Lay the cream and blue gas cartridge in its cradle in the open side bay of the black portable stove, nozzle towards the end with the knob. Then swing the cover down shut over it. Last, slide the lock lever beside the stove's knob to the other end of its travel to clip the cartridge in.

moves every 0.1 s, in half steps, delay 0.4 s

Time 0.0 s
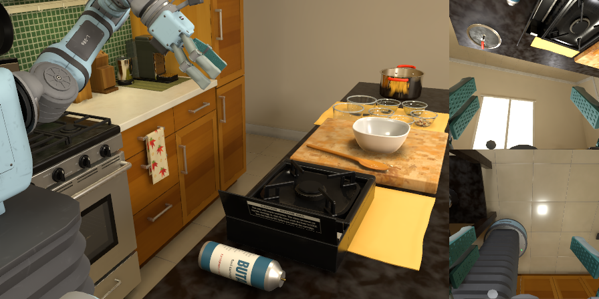C523 R475610297500600500451500413120e425571325 L496547455569571486515505599120e432521516

hold
L500502500
L507510498504504501500
L515526495509508502500
L522546493512512505500
L530564489514518505500
L534582485517520505500
L533600481519520506500
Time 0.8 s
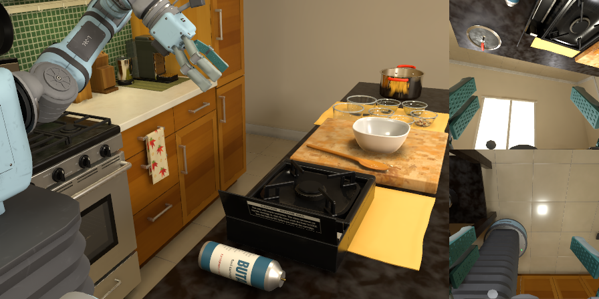C523 R475610297500600500451500413120e425571325 L497549455568572486518503598120e433522516

L524610479519520509500e565612480
L514622475518520510500e558636471
L501626474515516510500
L487624475514512512500
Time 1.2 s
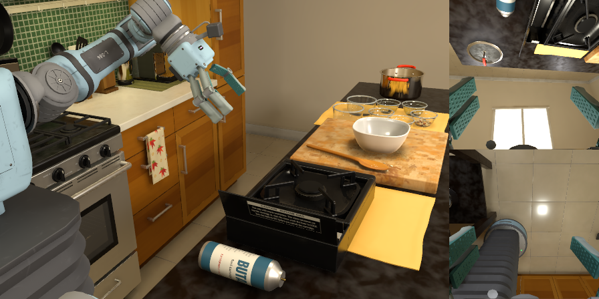C523 R475610297500600500451500413120e425571325 L504564452564576485531493595120e447536516

L474620478511508512500
L463614481508504515500
L457598486508500515500
L455580487507498514500
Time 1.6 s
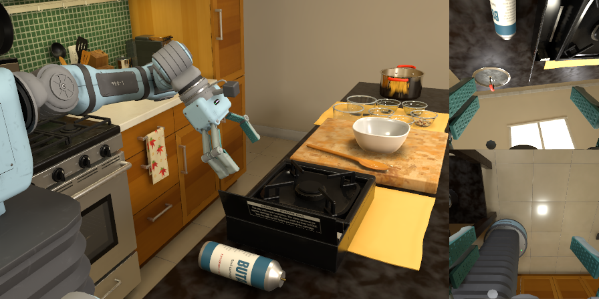C523 R475610297500600500451500413120e425571325 L507590447556582485544485588120e459563509

L461562490505498512500
L470544495504498511500
L483522498
L493508499502500504500
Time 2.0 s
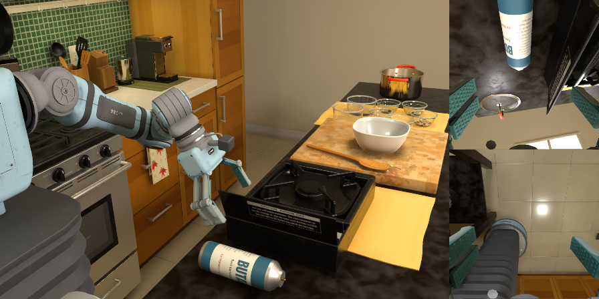C523 R475610297500600500451500413120e425571325 L500613443547587489548485586120e456590499

hold
hold
L496512507500500500462
L492528515
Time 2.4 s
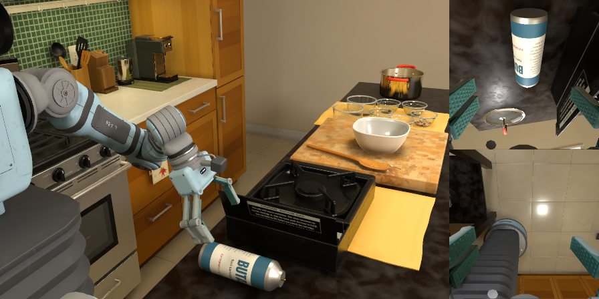C523 R475610297500600500451500413120e425571325 L495621441542590491548486586120e450601493

L487540521
L483548525
L485554527
L489556522
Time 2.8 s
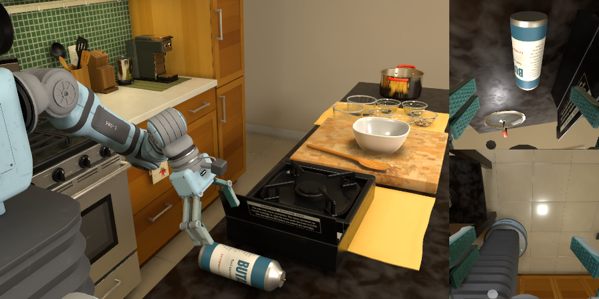C523 R475610297500600500451500413120e425571325 L494623442541591491549486586116e449601494

L494560516
L498558511
L500546506
L500532503
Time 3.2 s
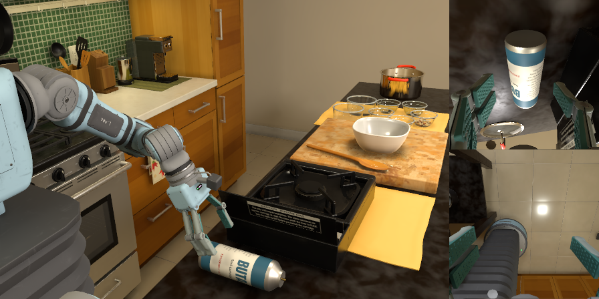C523 R475610297500600500451500413120e425571324 L491634448542590491549486586082e442597504

L500516503
L502508501
L500504500
hold
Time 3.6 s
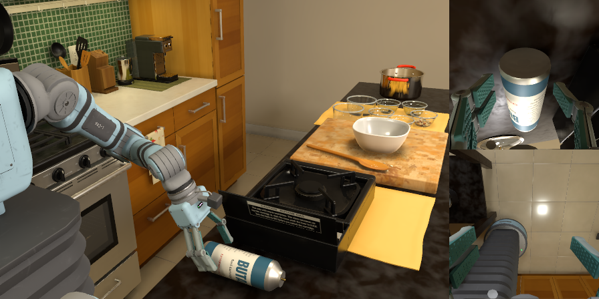C523 R475610297500600500451500413120e425571325 L491646450541591491549486586082e434600504

hold
L500498500500498500460
L500498500500498500460
L500500500500500500460
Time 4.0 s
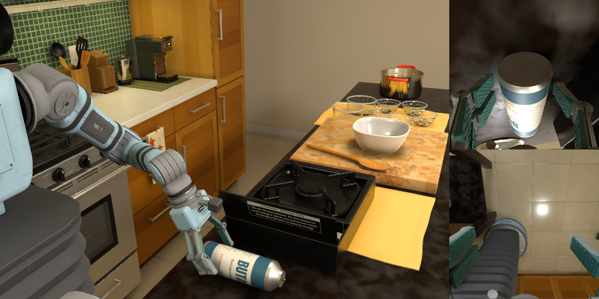C523 R475610297500600500451500413120e425571325 L491648450541591491549486586082e432602503

L498500499500500500460
L500500500500500500490
L500500500500500500490
L500500500500502500490
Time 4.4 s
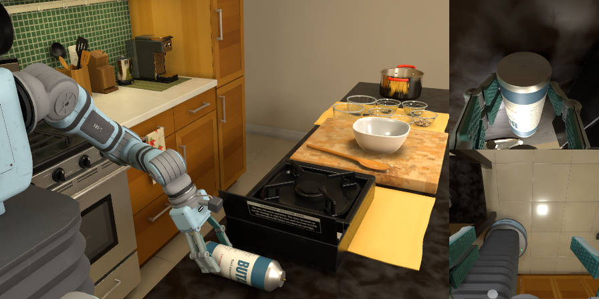C523 R475610297500600500451500413120e425571325 L491647450542591492548486587065e432602503

hold
hold
hold
hold
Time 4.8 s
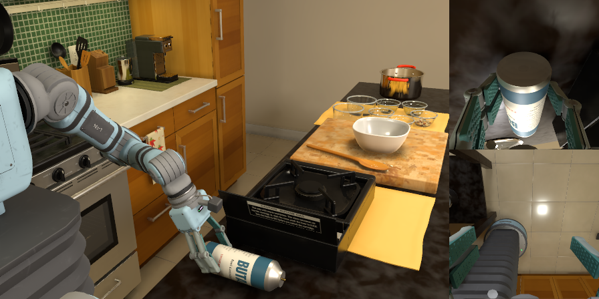C523 R475610297500600500451500413120e425571325 L491647450542591492548486587064e432602503

L504484495496498502500
L511464491492496501500
L522432487487492499500
L531406482484490500500
L537390479486490498500
L540384479486490495500
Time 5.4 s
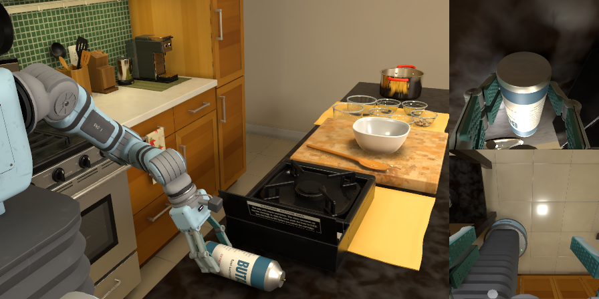C523 R475610297500600500451500413120e425571325 L491646450541591491548487587064e433601504

L540382479484488491500
L537382479482486487500
L536380481476480485500
L534382485471472485500
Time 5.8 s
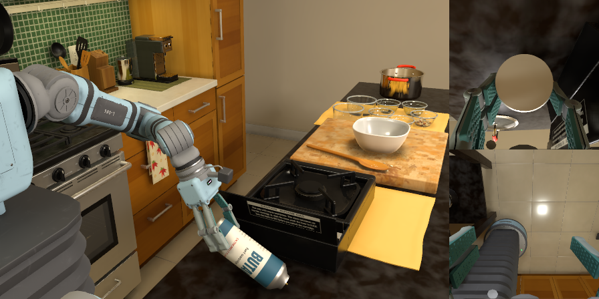C523 R475610297500600500451500413120e425571325 L497628446541590485542496591065e447586508

L532392491467464487500
L530412497465458491500
L527434502464452495500
L526452510465450501500
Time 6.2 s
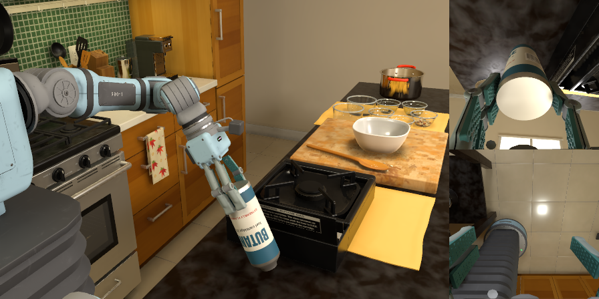C523 R475610297500600500451500413120e425571325 L505603442548585478532506595064e456569510

L524466515465450504500
L521474518466450505500
L518480521468450506500
L517484523468450509500
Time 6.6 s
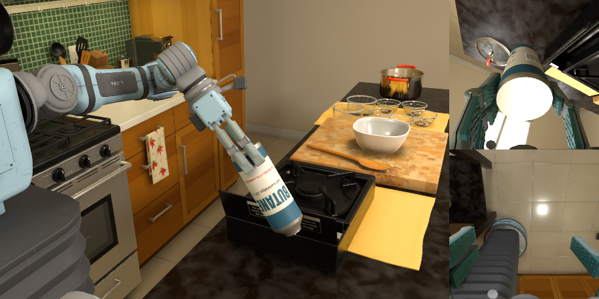C523 R475610297500600500451500413120e425571325 L511584442560576475503529596064e459563509

L516488524468452509500
L516490524468452509500
L516494524467450511500
L514496523468452512500
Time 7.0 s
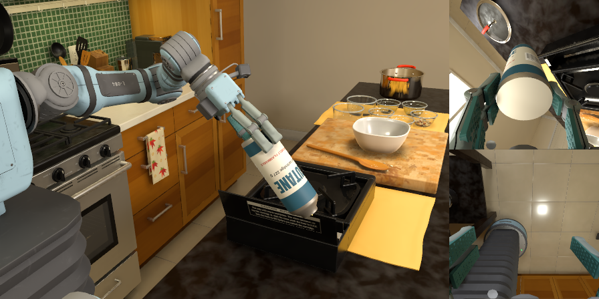C523 R475610297500600500451500413120e425571325 L516579446564574479467551580064e461564508

L514498523468452512500
L513500522468452512500
L513502522468452512500
L513504519468452512500
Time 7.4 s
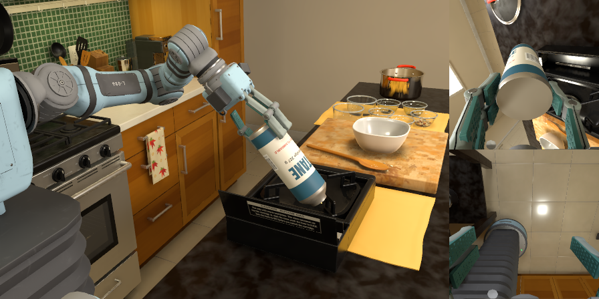C523 R475610297500600500451500413120e425571325 L520577451564575485438562548064e461565507

L510508516467452514500
L511510512467454514500
L512514511466454515500
L512520508467454516500
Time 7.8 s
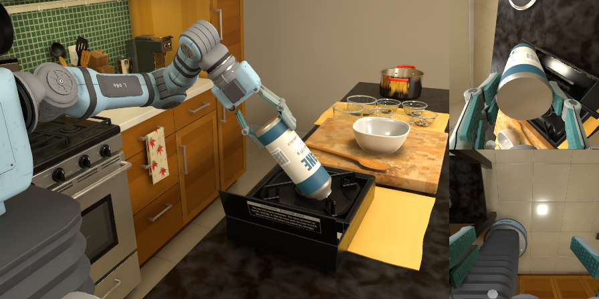C523 R475610297500600500451500413120e425571325 L523578456561579489421562507064e463567505

L513526506467452516500
L514530505468452515500
L516534506470452513500
L519536509473452513500
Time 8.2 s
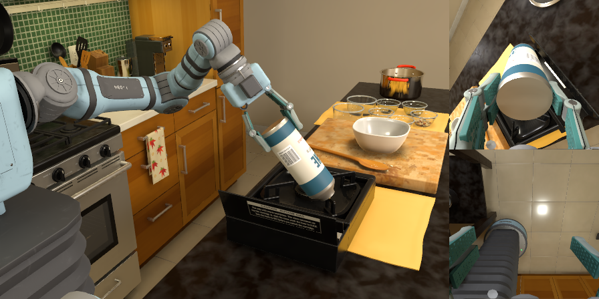C523 R475610297500600500451500413120e425571325 L526581460555583489420548464064e464569503

L518528513479458508500
L516520512486466504500
L509508508493480499500
hold
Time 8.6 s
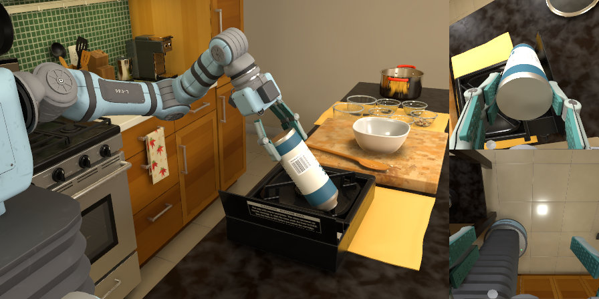C523 R475610297500600500451500413120e425571325 L530588461548587487435525428064e465573501

hold
hold
hold
hold
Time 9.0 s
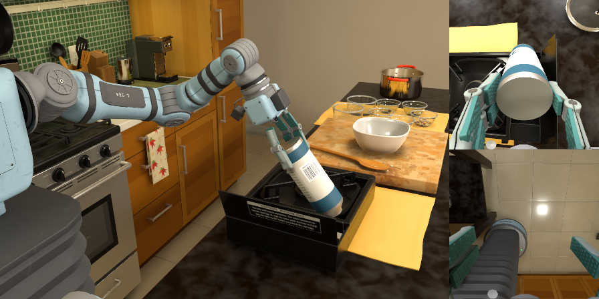C523 R475610297500600500451500413120e425571325 L533593464546588489454513412064e466575499

L498496499
hold
hold
L498496499
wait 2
L494510500505506497500
L489528504510510495500
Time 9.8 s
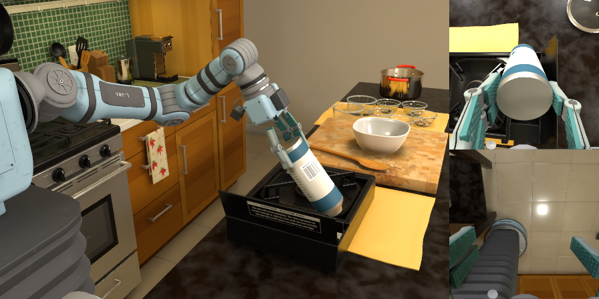C523 R475610297500600500451500413120e425571325 L533593464547588489454513412064e465575499

L486544509503508500500
L487554512492502506500
L494554510489500506500
L505542504493500505500
L522526493
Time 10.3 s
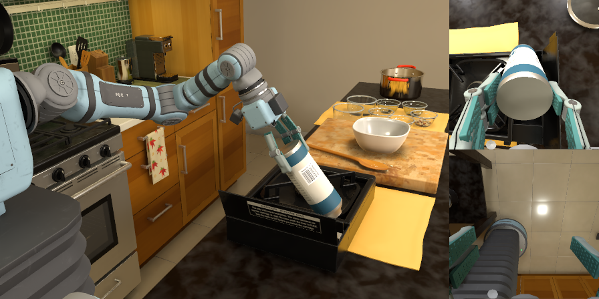C523 R475610297500600500451500413120e425571325 L533596464548587491451518414064e463575502

L538514480
L546504471
L546498469
L553508467
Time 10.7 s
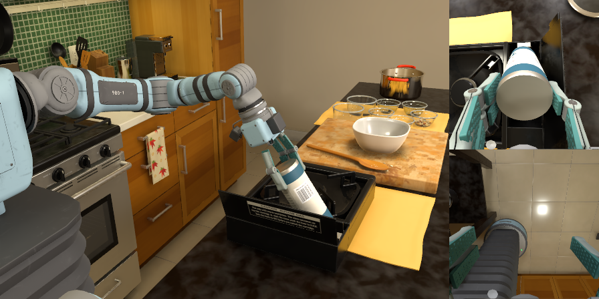C523 R475610297500600500451500413120e425571325 L532608466544589485449511414064e459573507

L562516466
L567526466
L567534466
L566540467
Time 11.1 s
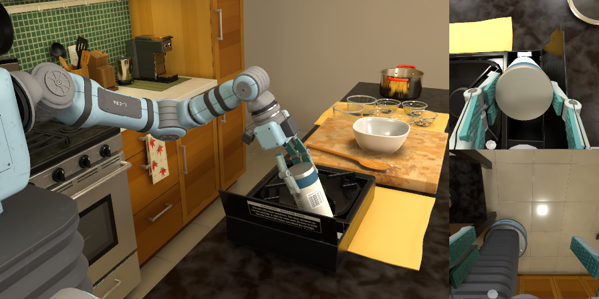C523 R474609297500600500452500413120e425571325 L539607462544588486450511414064e466584493

L555520474
R494498500 L538512478
L530514478
R490496499 L528520480
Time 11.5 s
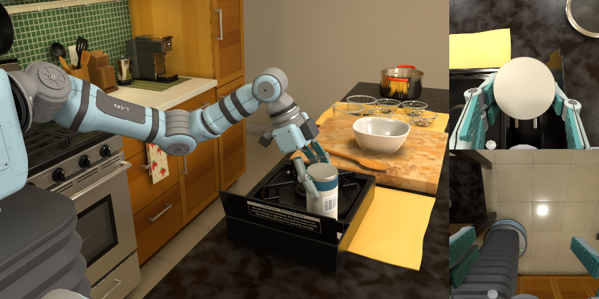C523 R474609297500600500451500413120e425571324 L549609455543589485449510415064e474587477

L536530481
L536534483
R508504499 L530530487
L519518493
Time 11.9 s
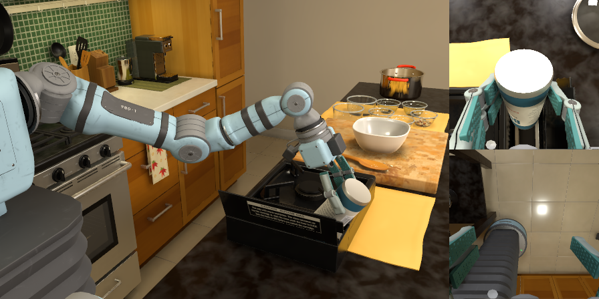C523 R475610297500600500451500413120e425571325 L559614451542589485449510414064e479584466

hold
L501502498
hold
L500504500
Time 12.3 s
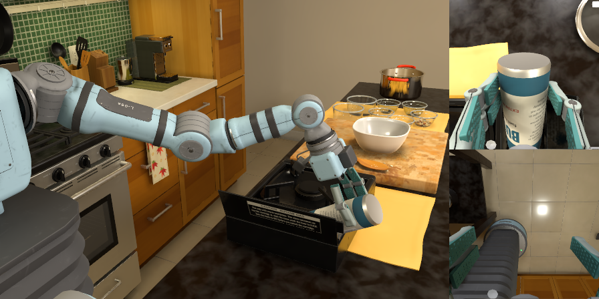C523 R475610297500600500451500413120e425571325 L565620447543589485449510414064e482581460

L491508508
L477512517500496500500
L465516528500494500500
L454518534500494503500
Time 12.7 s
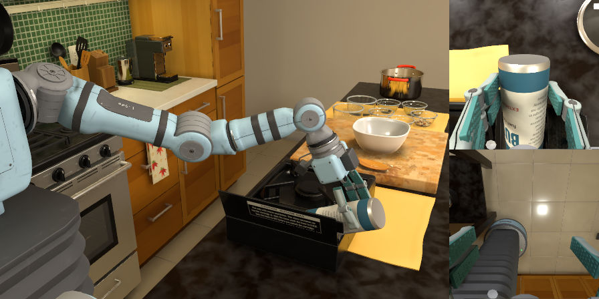C523 R475610297500600500451500413120e425571324 L566621447544589485450511414064e482581460

L449518537500494503500
L447520536502494504500
L448522535502494504500
L453522533502494504500
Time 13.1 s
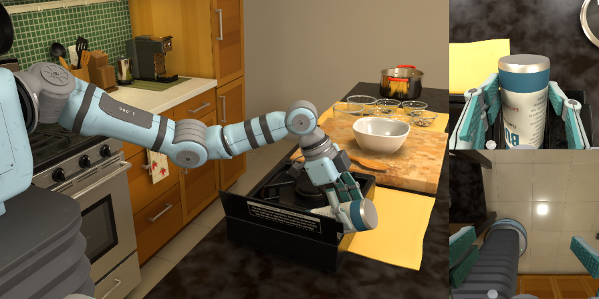C523 R475610297500600500451500413120e425571324 L562623450545588487452511413064e478587466

L461520527
L470516522
L478510516
L485506511502500504510
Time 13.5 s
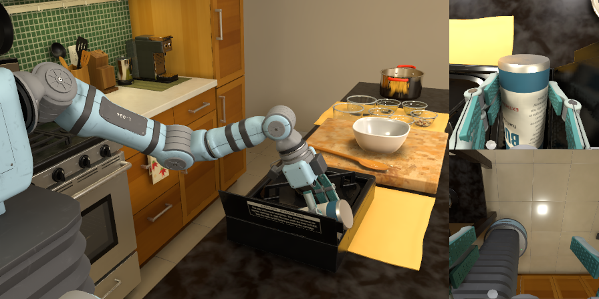C523 R475610297500600500451500413120e425571324 L551628458545589490457512411064e469594478

L489504506502500504507
L496500502
hold
hold
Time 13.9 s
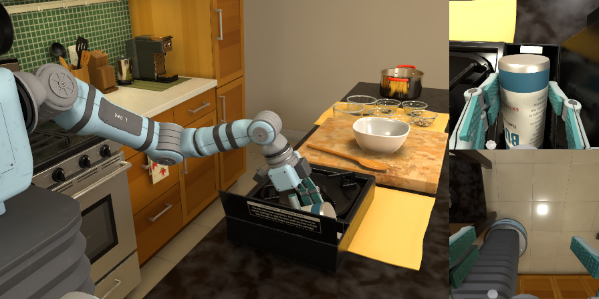C523 R475610297500600500451500413120e425571324 L545632463544589490458511410064e463595487

hold
hold
hold
L499500502
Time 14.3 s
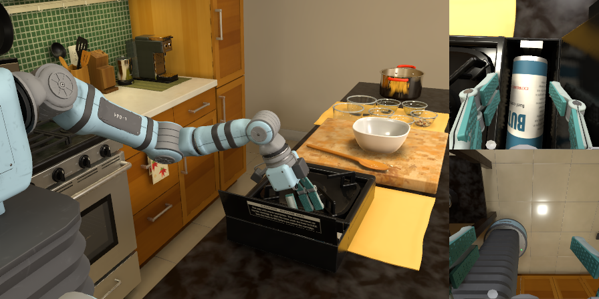C523 R475610297500600500451500413120e425571324 L543632464543590491457511410071e463594487

R500500500
hold
L500500500
hold
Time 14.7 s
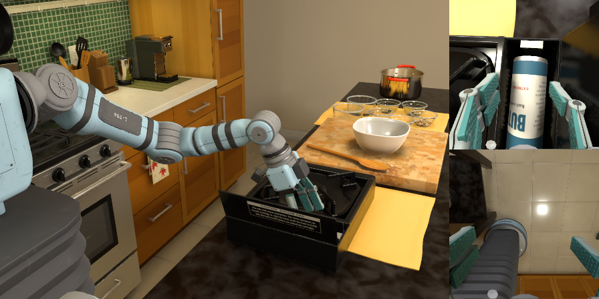C523 R475610297500600500451500413120e425571325 L543632464543590491457511410071e463594487

L500496500
L500474500
L497446500498500499474
L489420501500500497500
L482404500500500494460
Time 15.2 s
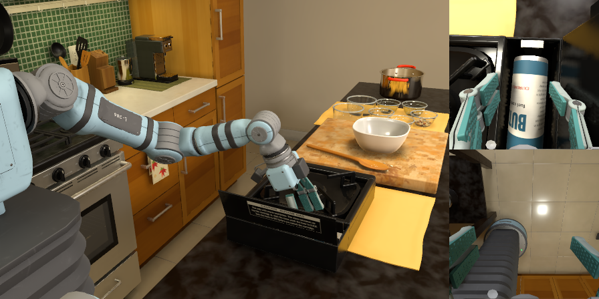C523 R475610297500600500451500413120e425571325 L543632464543590491457511410071e463594487

L465408488500500494460
L447426472498500496460
L433454452497500495460
L428484437498500493460
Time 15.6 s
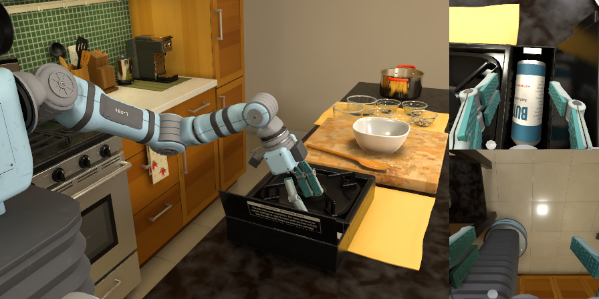C523 R475610297500600500451500413120e425571325 L542619464545589491458512410071e464590490

L427506428498502496467
L433522431497502497500
L459556459
L488580492499500502500
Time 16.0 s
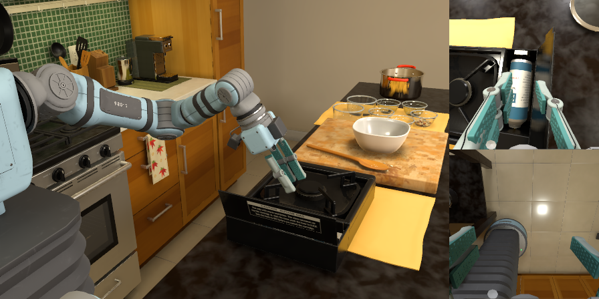C523 R475610297500600500451500413120e425571325 L530606457550586491460514409022e463584498

L513556530
L530516560
L537498570
L539498571
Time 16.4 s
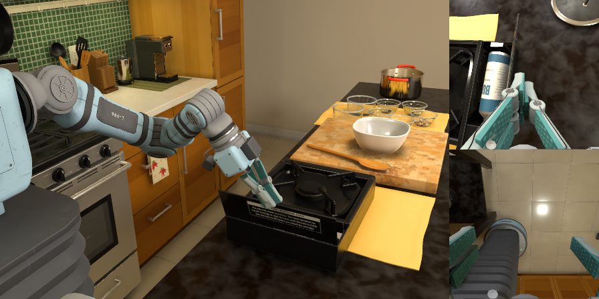C523 R475610297500600500451500413120e425571325 L519614446553584491460515410000e459593494

L537510567
L535522560
L529534549
L521540537
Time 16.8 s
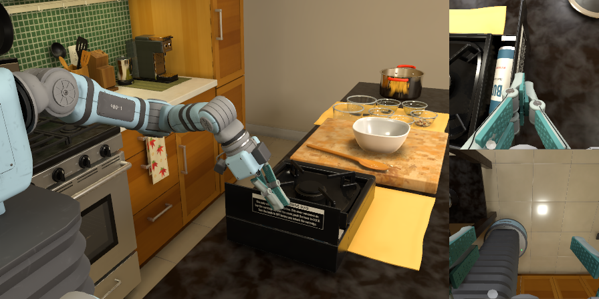C523 R475610297500600500451500413120e425571324 L526619458552585490460514410000e455585504

L513540525
L507534517
L503526508
L502518504
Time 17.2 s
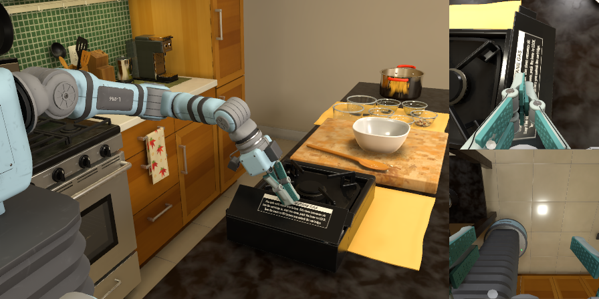C523 R475610297500600500451500413120e425571325 L533624469552585490460514410000e454576509

L499510502
hold
hold
L500504500
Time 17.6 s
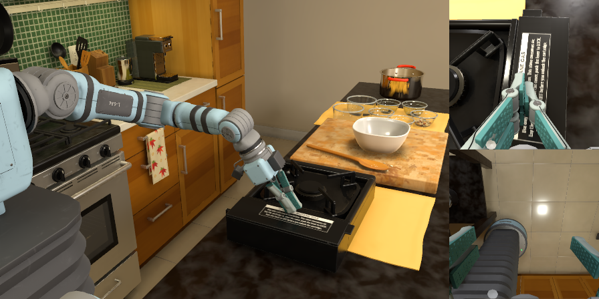C523 R475610297500600500451500413120e425571325 L535631472552585490460514410000e452580508

hold
L499500502500500503500
L492488512499502513500
L482472524499504523500
L467466538502510534500
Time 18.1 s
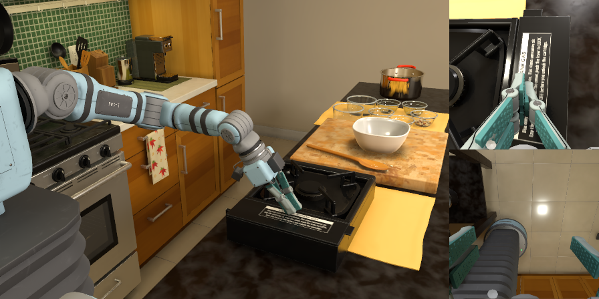C523 R475610297500600500451500413120e425571325 L534631472553584490460515410000e452581508

L455468546506518542500
L441480549507526543500
L433494553509528545500
L428506562510526543500
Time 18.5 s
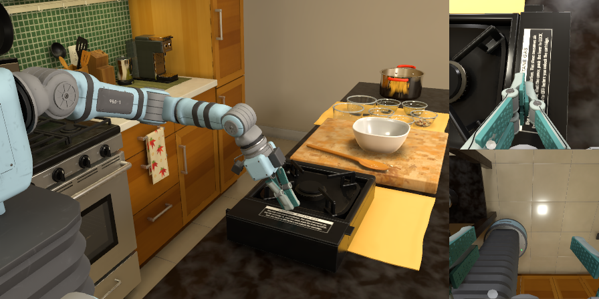C523 R475610297500600500451500413120e425571325 L533629475545589489458511410000e453577509

L424512569509524545500
L427520574504514541500
L437528572495502536500
L453538560486488525500
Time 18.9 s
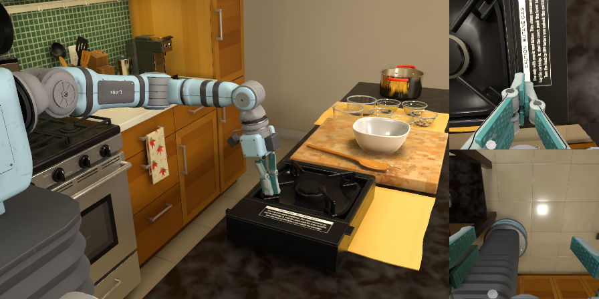C523 R475610297500600500451500413120e425571325 L522625485516598489442500419000e456569510

L470544540477476514500
L484542521478474504500
L495540506483478498500
L500536500491488498500
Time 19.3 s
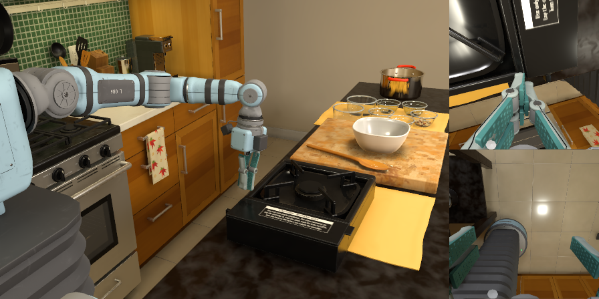C523 R475610297500600500451500413120e425571324 L508629500486598489436483425000e455569511

L501532498
L503530500
L502532501
L500528500
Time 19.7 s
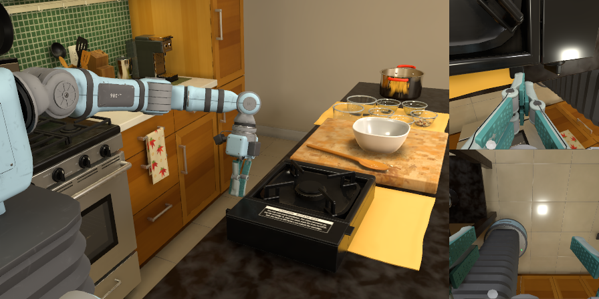C523 R475610297500600500451500413120e425571325 L504638506485594470450466420000e455573510

L500524500
hold
L500510500
hold
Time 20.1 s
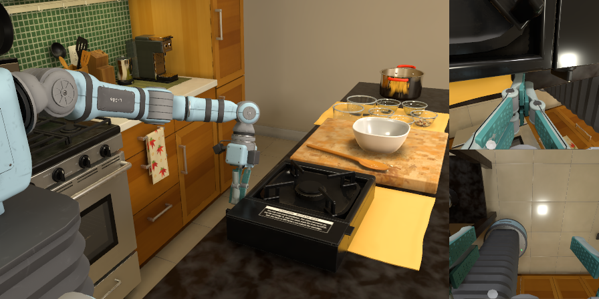C523 R475610297500600500451500413120e425571325 L504645505486594468451466420000e456578507

hold
L502488501
L502464501
L500436506500500500500
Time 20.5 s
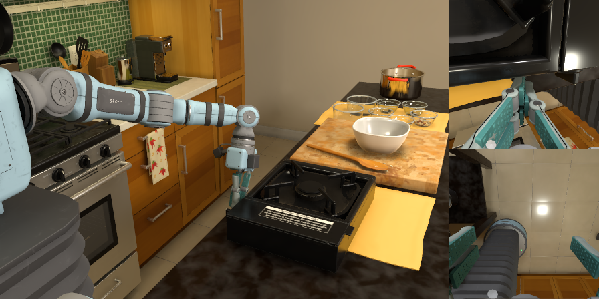C523 R475610297500600500451500413120e425571325 L504647505486594469451466420000e456580506

L496420502
L498424472500502503500
L507434440500504506533
L514436427503504505500
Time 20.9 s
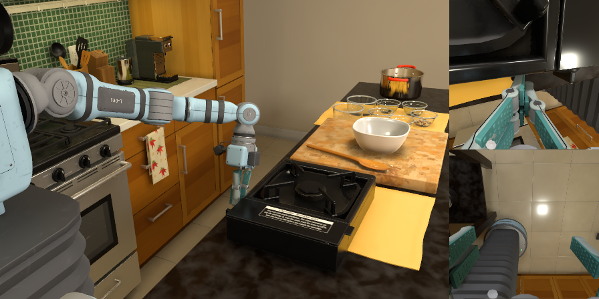C523 R475610297500600500451500413120e425571325 L504643506486594469451466420000e455577508

L517436432507502504540
L511442448509502502540
L502450464508500499540
L497468482504500498534
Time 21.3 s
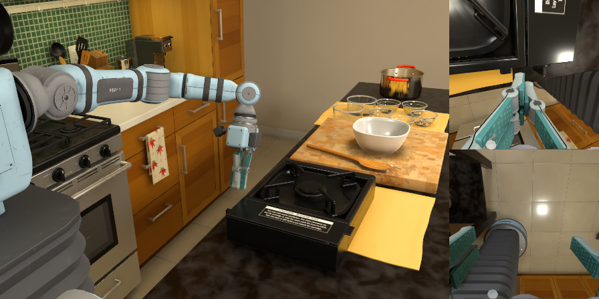C523 R475610297500600500451500413120e425571325 L505628500485594471451467420000e455565512

hold
hold
hold
L501500498499500502500
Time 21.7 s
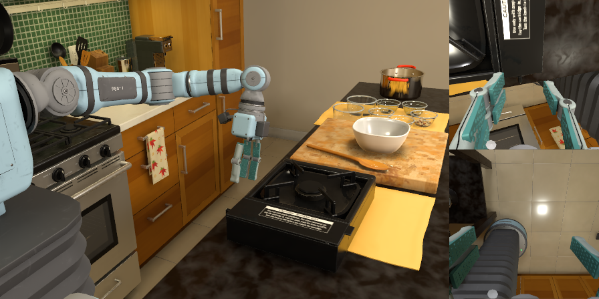C523 R475610297500600500451500413120e425571325 L507616489483596478450473418064e457566510

hold
hold
hold
hold
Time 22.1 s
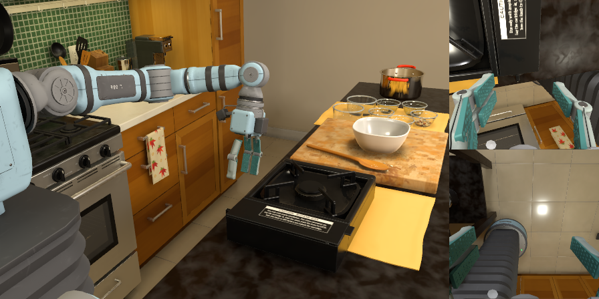C523 R475610297500600500451500413120e425571325 L507615488484596478450473418081e457565510

hold
hold
hold
hold
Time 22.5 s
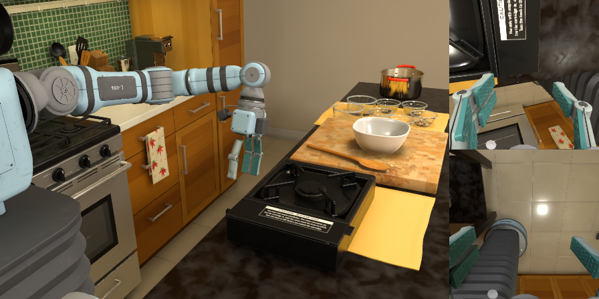C523 R475610297500600500451500413120e425571325 L507615488483596478450472418081e457566510

hold
hold
hold
hold
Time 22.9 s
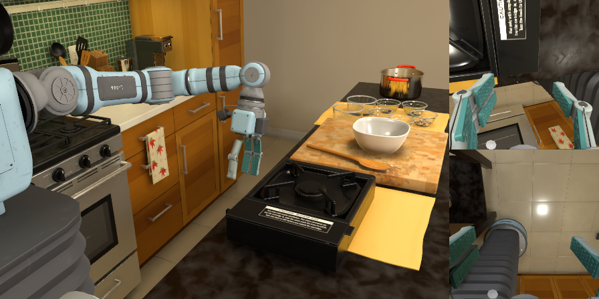C523 R475610297500600500451500413120e425571325 L507615488483596478450472418081e457566510

hold
hold
hold
hold
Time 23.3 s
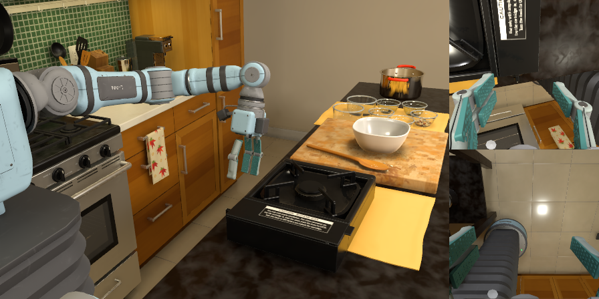C523 R475610297500600500451500413120e425571325 L507615488483596478450472418081e457566510

hold
hold
hold
hold
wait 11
done
